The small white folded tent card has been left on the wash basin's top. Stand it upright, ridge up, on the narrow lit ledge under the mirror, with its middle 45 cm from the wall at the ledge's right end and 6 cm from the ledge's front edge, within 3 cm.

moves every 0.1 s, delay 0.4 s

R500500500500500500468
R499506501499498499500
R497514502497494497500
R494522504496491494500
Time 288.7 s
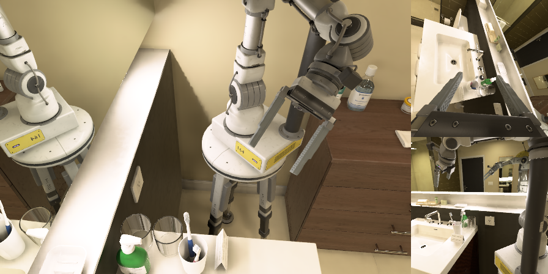C544 R531599340446562442416457532080e536556457

R493528504495488492500
R492533505494487491500
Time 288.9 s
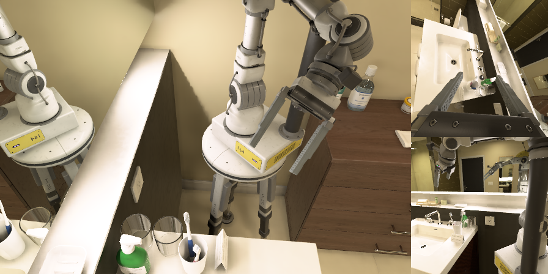C544 R531599340447562442416457532071e536556457

R490535506494487490500
R489537507495487488500
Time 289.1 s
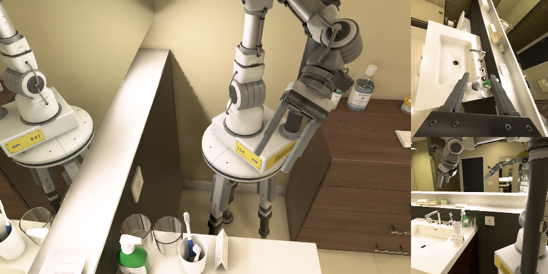C544 R530603341451561438413460529048e535556460

R486539506496488487500
R483543505498491487500
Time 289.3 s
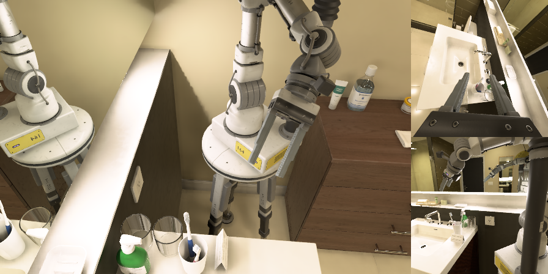C544 R528611342463561430408468521048e532557468

R483546504501493488500
R485548503505496490500
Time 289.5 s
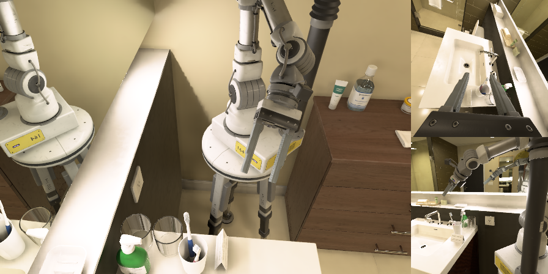C544 R526619343475561425404476513048e530558473

R486549504508499492500
R488548507511502494500e480501474
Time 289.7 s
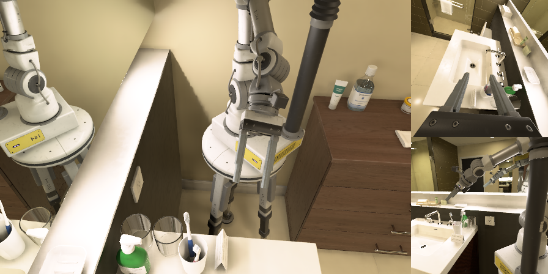C544 R522627344486561422401486506048e528558474

R489542509511503496500e484501476
R491536509510503498500e490501479
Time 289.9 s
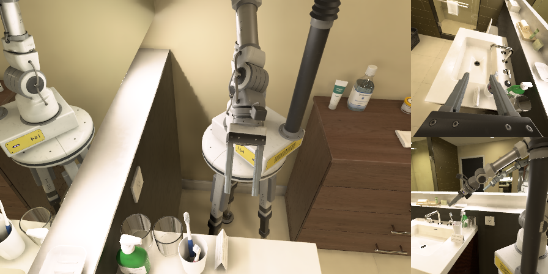C544 R519637345494564423400493503048e524558470

R492530508509503499500e495501482
R495519506506503499500e497501488
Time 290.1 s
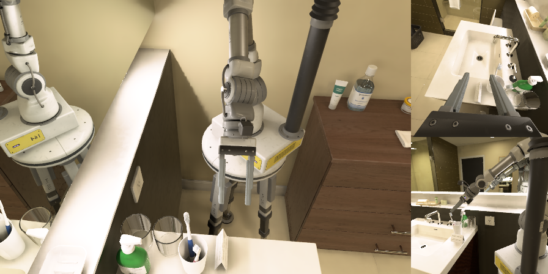C544 R517648346496569428400498503048e520558465

R497508503
R499502501
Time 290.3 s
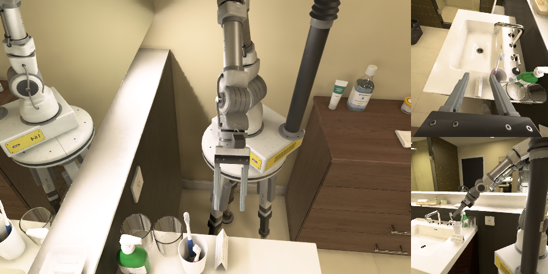C544 R515655348496575433400499505048e518558460

hold
hold
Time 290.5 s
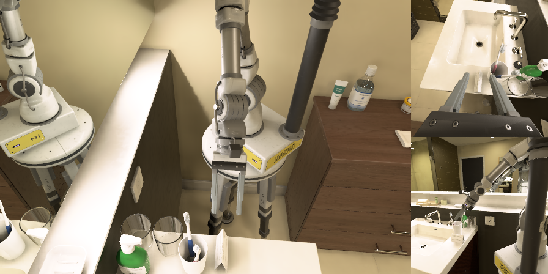C544 R514659349496577437400500507048e517558458

R500502500
R500507500e500507500
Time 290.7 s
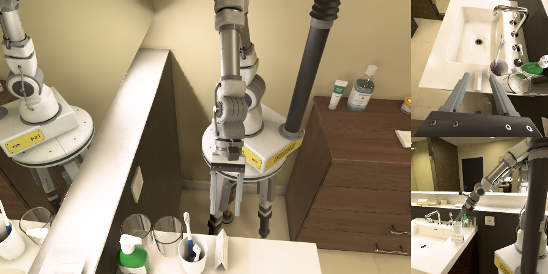C544 R513661350495578438400500507048e517558457

R500513500e499515501
R500519500e499521500
R500524499e502521496
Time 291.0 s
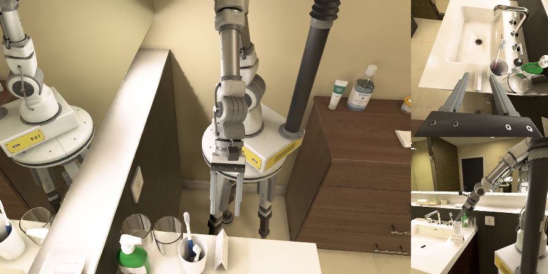C544 R513661350495578438400500508048e517558457

R500527500e504521495
R500524500e502521497
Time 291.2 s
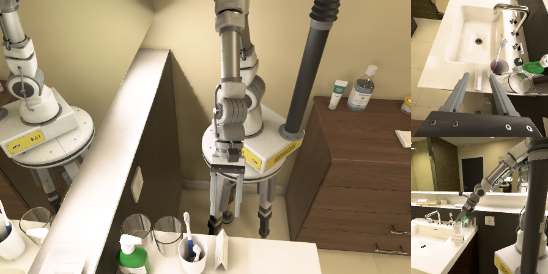C544 R513663350495578438400500508048e517559456

R500521500e500521499
R500521500e500521500
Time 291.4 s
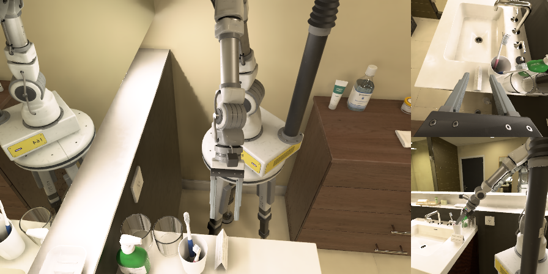C544 R513669350495578438400500508048e517565456

R500521500e500521500
R500521500e500521500
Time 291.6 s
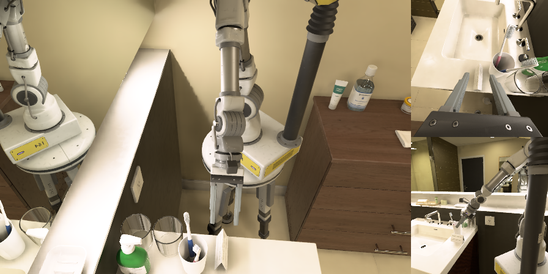C544 R513673350495578438400500507048e518568455

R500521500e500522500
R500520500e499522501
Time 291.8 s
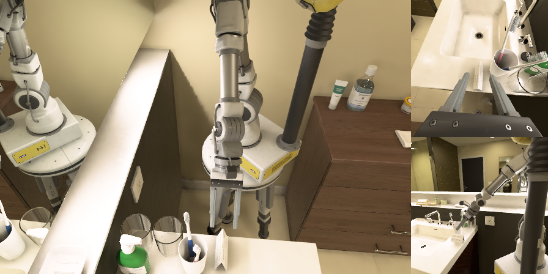C544 R513677350495578438400500508048e518572455

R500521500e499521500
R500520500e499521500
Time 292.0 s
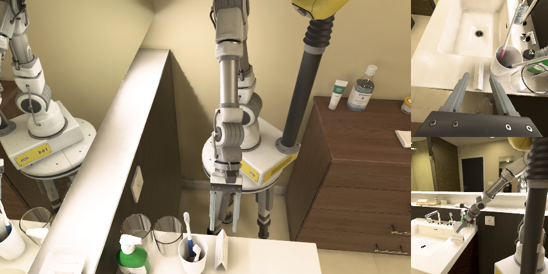C544 R513683350495578438400500508048e518579455

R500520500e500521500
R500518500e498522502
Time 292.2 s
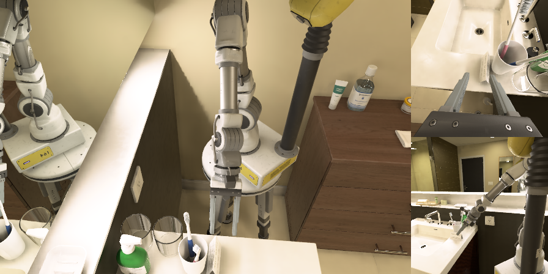C544 R513686350495578438400500508048e518581455

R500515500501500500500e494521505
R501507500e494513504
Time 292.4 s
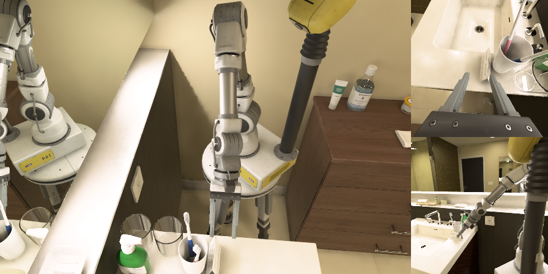C544 R513692350495578438400500508048e518587455

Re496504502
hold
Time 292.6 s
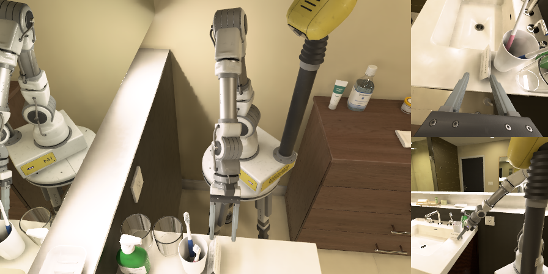C544 R513695350495578437400500508048e518592456

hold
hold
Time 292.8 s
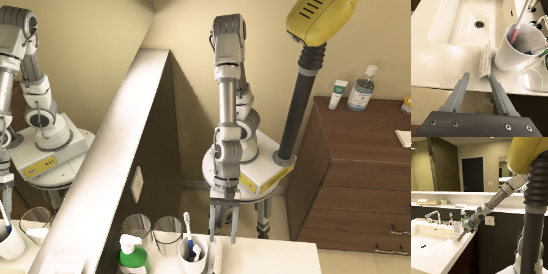C544 R513697350495578438400499508048e518594456

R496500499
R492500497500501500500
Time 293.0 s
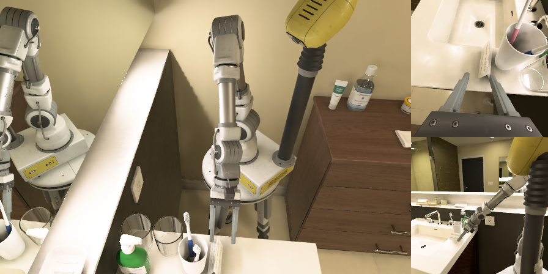C544 R513697350495578438400500508048e517595457

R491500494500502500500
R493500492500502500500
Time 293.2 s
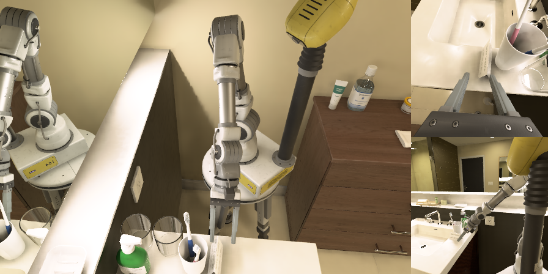C544 R514697350495578438400500508048e517595457

R495499491500502500500
R496499492500502500500
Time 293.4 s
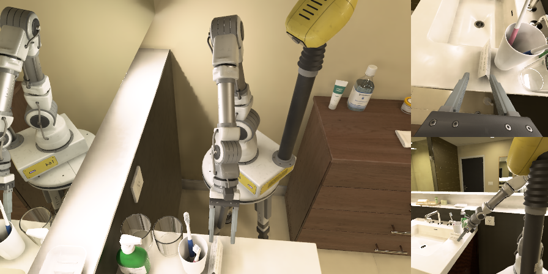C544 R512697349495578438400500508048e516595457

hold
R499500498
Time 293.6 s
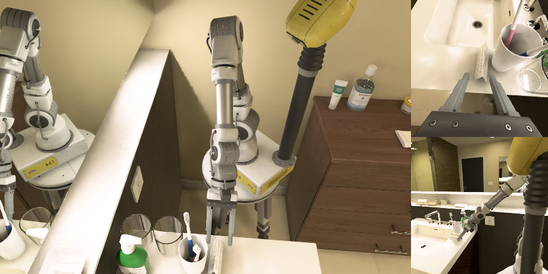C544 R511697348494578438400500509048e516595456

hold
hold
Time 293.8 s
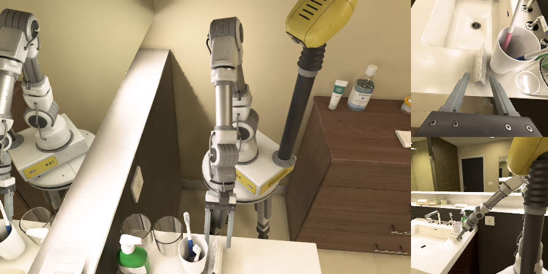C544 R510697346493578438401500511048e516595454

R500500500500500500467
hold
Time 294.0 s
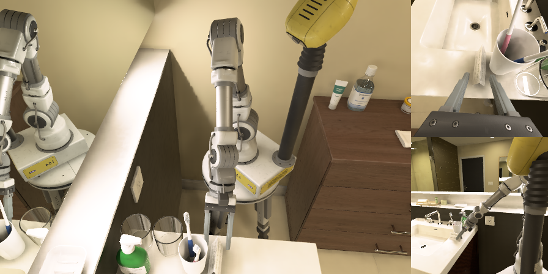C544 R509697345493578438401500511048e516595453

hold
hold
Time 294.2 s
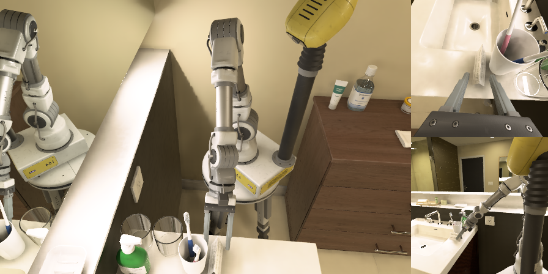C544 R509697345493578438401500511048e516595453

hold
hold
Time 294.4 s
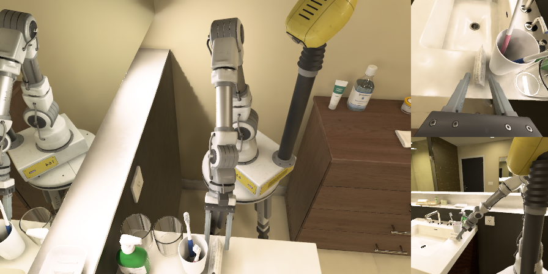C544 R509697345493578438401500511029e516595453

R500500500500500500494
hold
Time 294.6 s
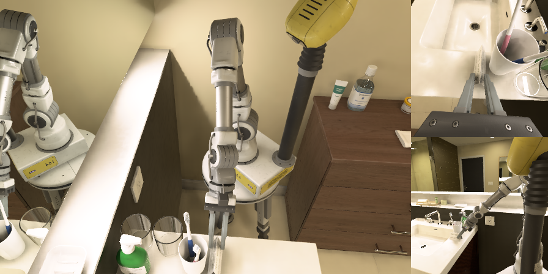C544 R509697345493578438401500511020e516595453

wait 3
R504492503
R507482507e490502521
R509473514e480505533
R510468520e475509541
R509466530500503499500
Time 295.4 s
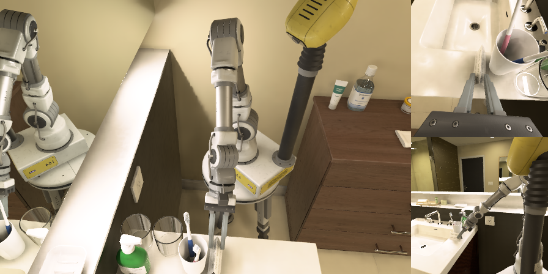C544 R509696345493578438401500511020e516595454

R506468539500507499500
R499472546500511500500
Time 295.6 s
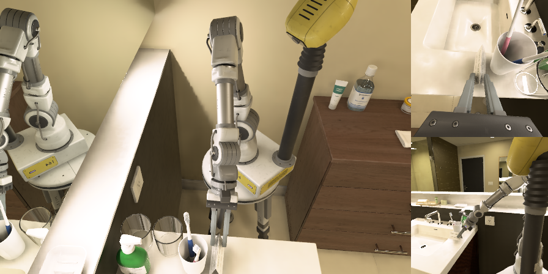C544 R511692347493578438401500511020e512596461

R494476550500514500500
R488479551501516500500
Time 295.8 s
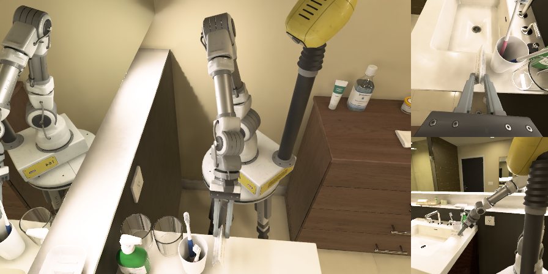C544 R513685352492578438401500512020e507599471

R483481550501518500500
R479483550501519500500e501524543
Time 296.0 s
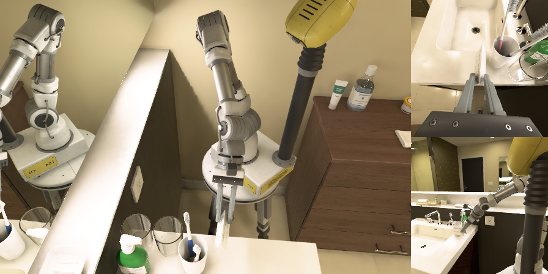C544 R514678361489578438402501518020e505602483

R477484549501519500500
R475486547501519499500
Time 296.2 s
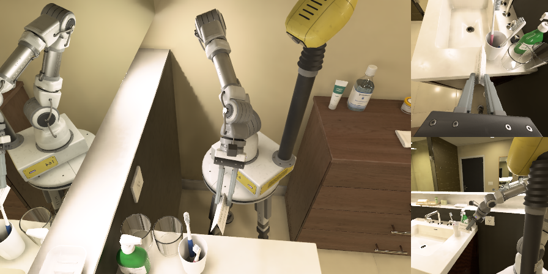C544 R513674369484578439403501526020e505605489

R474486547501520499500
R472486545501520500500
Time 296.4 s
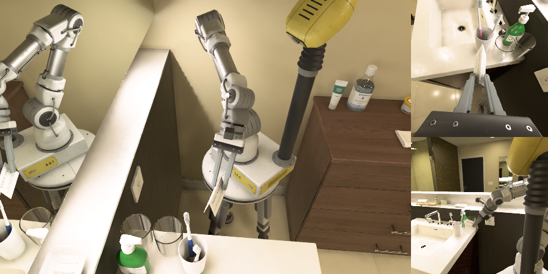C544 R508669382474578442409500541020e505612504

R471486544501520500500
R469487542501519499500e517515521
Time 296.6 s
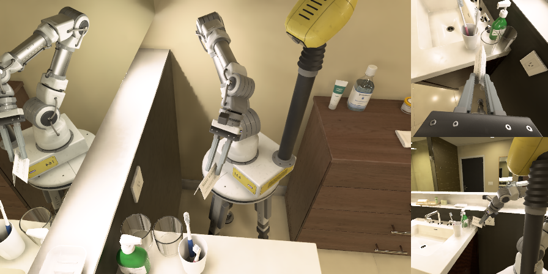C544 R504665392467577446415500553020e507617512

R468488542501519499500e517513518
R466489542501519500500e519511515
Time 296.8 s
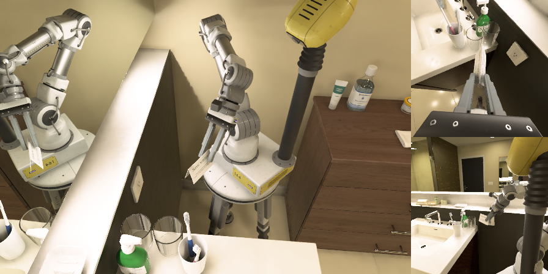C544 R498662402460578451424501565020e511621518

R465488543501520500500e521508512
R463490542501520500500e520505508
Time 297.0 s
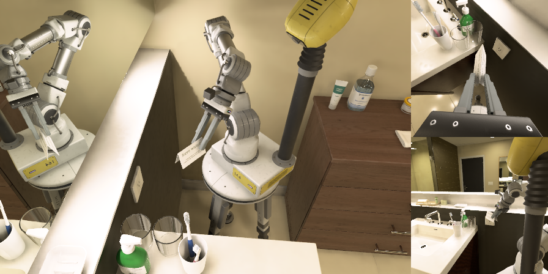C544 R492659411453578458433501575020e515625523

R460490541500519500500
R458492540500518500500
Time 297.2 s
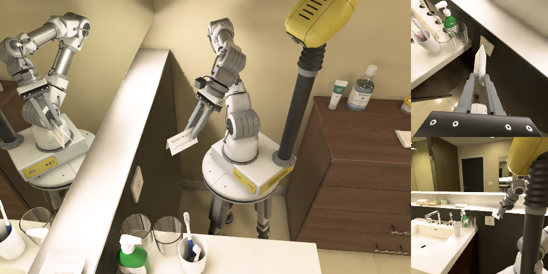C544 R487657418450578463441501581020e517626525

R457495539501517500500
R457500534501515500500e506497498
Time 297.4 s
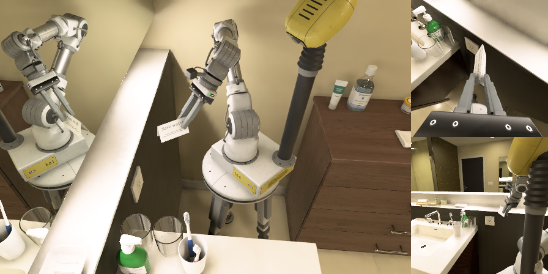C544 R478654429444578472456501590020e523629529

R456504529500513500500e500496498
R460510522500508500500e495499499
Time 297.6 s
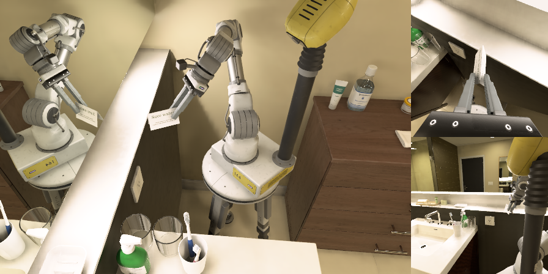C544 R472652436441578478466501594020e525630529

R466514514e492502501
R473516507e490504501
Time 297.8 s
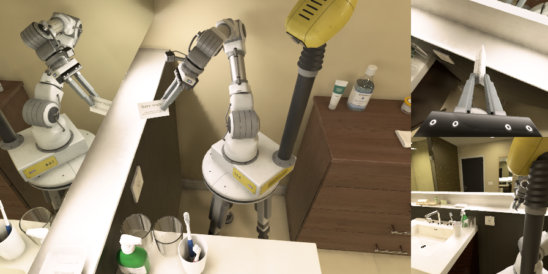C544 R461651446439578487480501598020e529630530

R481515502500500500500e491503500
R490510500
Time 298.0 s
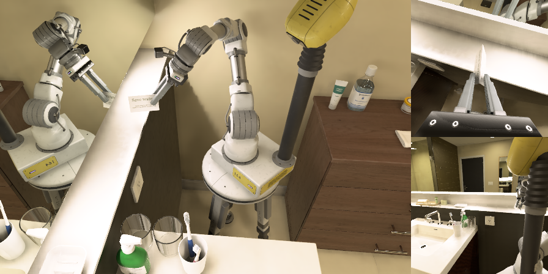C544 R452651452438578492489501599020e528629530

R496505499
hold
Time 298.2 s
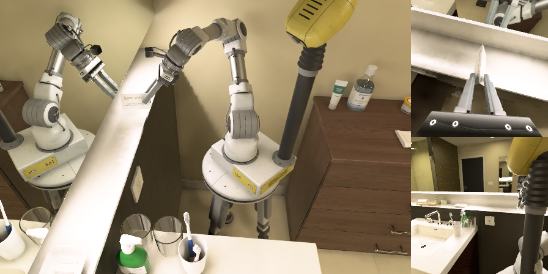C544 R446655455438578493490501600020e526630530

hold
hold
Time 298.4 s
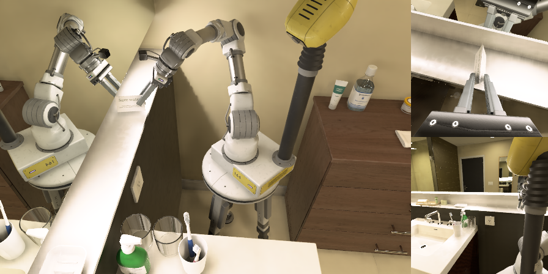C544 R443657456438578494490501600020e525631530

R500502500
R500504500
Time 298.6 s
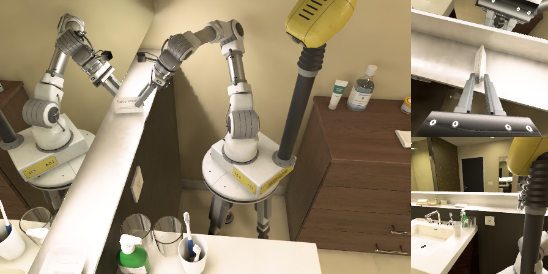C544 R442658455438578493490501600020e525630530

R500505500
R500505500
R500505500
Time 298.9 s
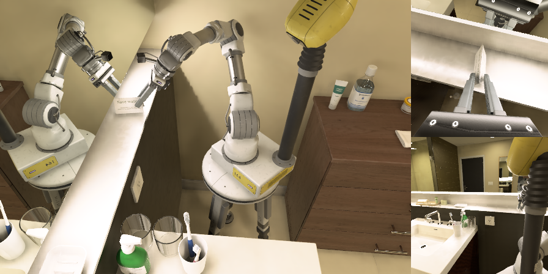C544 R442658455438578493490501600020e525630530

R500506500
R500500500
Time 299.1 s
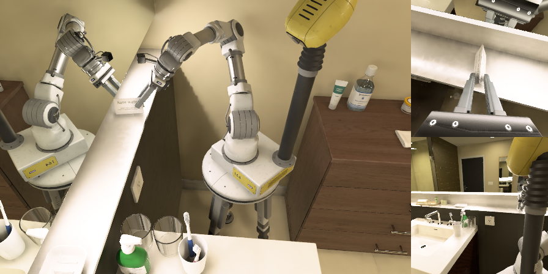C544 R442659455438578493490501600020e525631530

hold
hold
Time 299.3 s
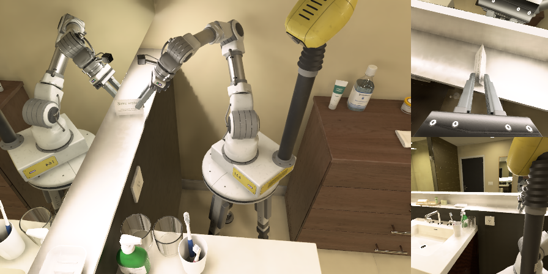C544 R442660455438578493490501600020e525631530

hold
hold
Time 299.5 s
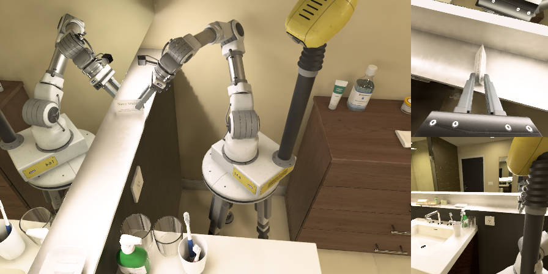C544 R442660455437578493490500600020e525631530

hold
R500500500500500500530
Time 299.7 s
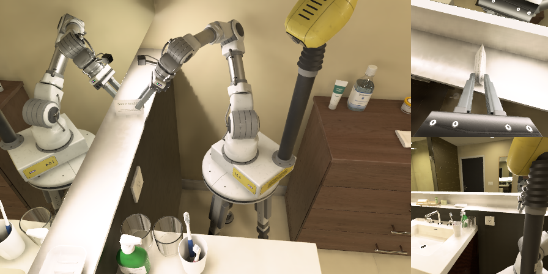C544 R442660455438578493490501600020e525631530

hold
hold
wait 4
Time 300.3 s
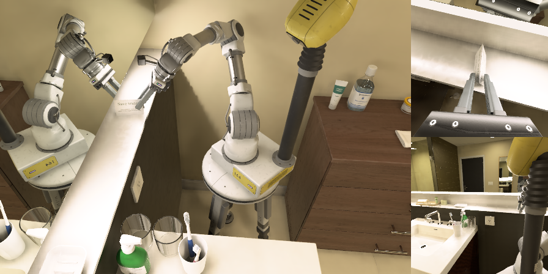C544 R442660455438578493490501600024e525631530

hold
R501498500
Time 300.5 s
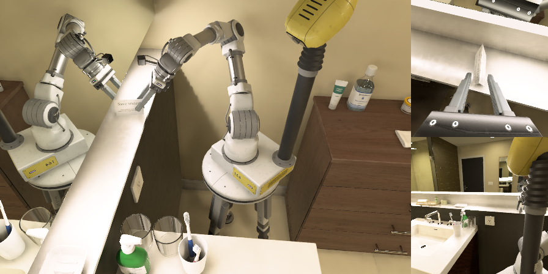C544 R442660455438578493490501600050e525631530

R503492501
R506484501
R511476501
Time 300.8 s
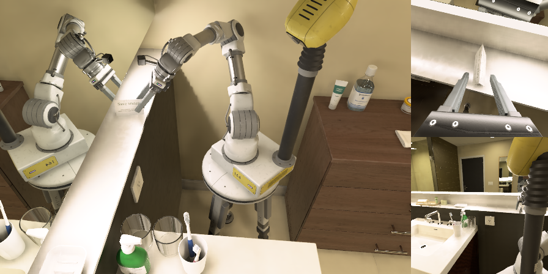C544 R442660455438578493490501600050e525631530

R516470501
R520468502e508496498
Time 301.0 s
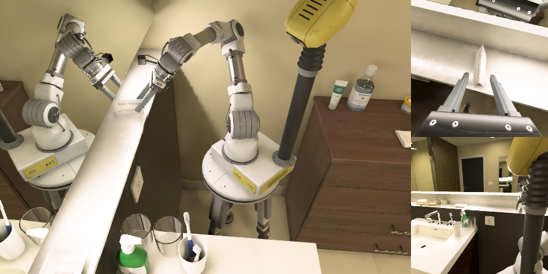C544 R443659455438578493490501600050e525631530

R523468503e507496498
R523471503e508496498
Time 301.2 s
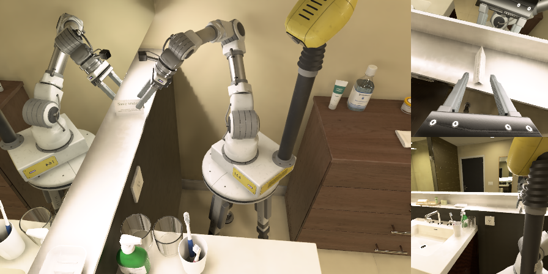C544 R445654456438578493490501600050e527630529

R521477502e508496497
R517483502e507497498
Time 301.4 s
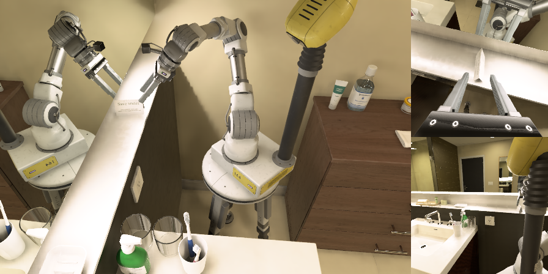C544 R448649456438578493490501600050e528629529

R513487501e505497498
R507493501e503498499
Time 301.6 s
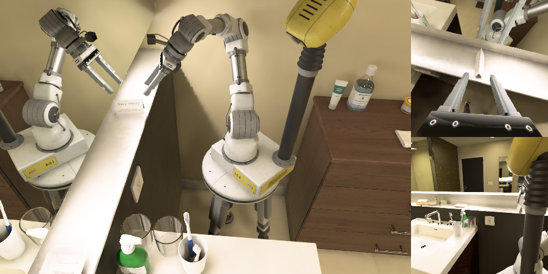C544 R454641457438578493490501599050e530628529

Re501499499
hold
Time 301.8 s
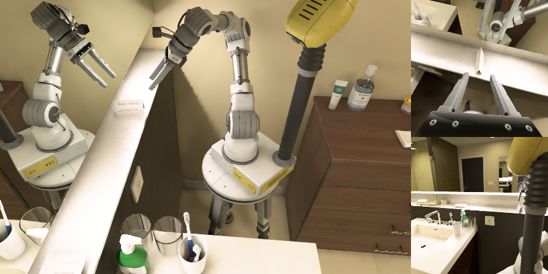C544 R457638457438578493490501599050e531628528

hold
hold
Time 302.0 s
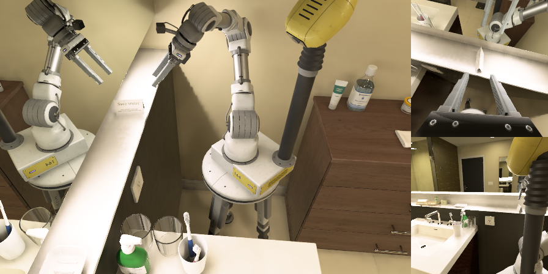C544 R459635457438578493490501599050e532627528

hold
hold
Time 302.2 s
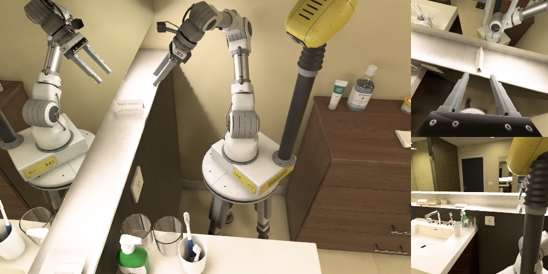C544 R460635457438578493490501599050e533627528

hold
hold
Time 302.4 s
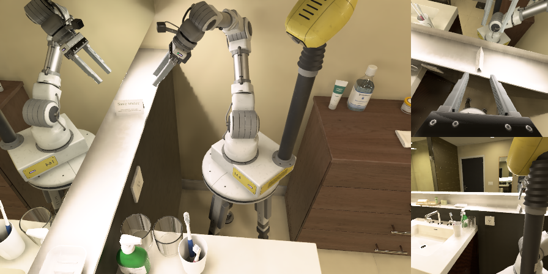C544 R460635457438578493490501600050e533627528

hold
hold
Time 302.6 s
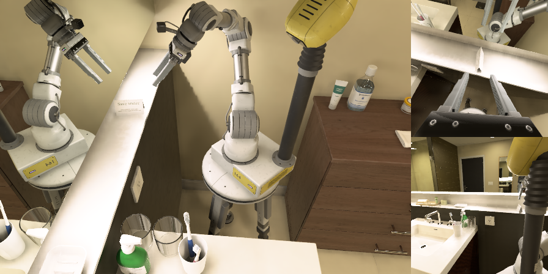C544 R460635457438578493490501600050e533627528

hold
hold
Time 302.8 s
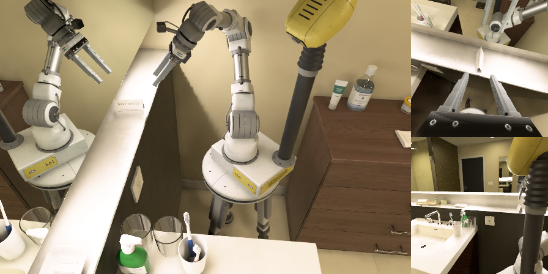C544 R460635457438578493490501600050e533627528

done
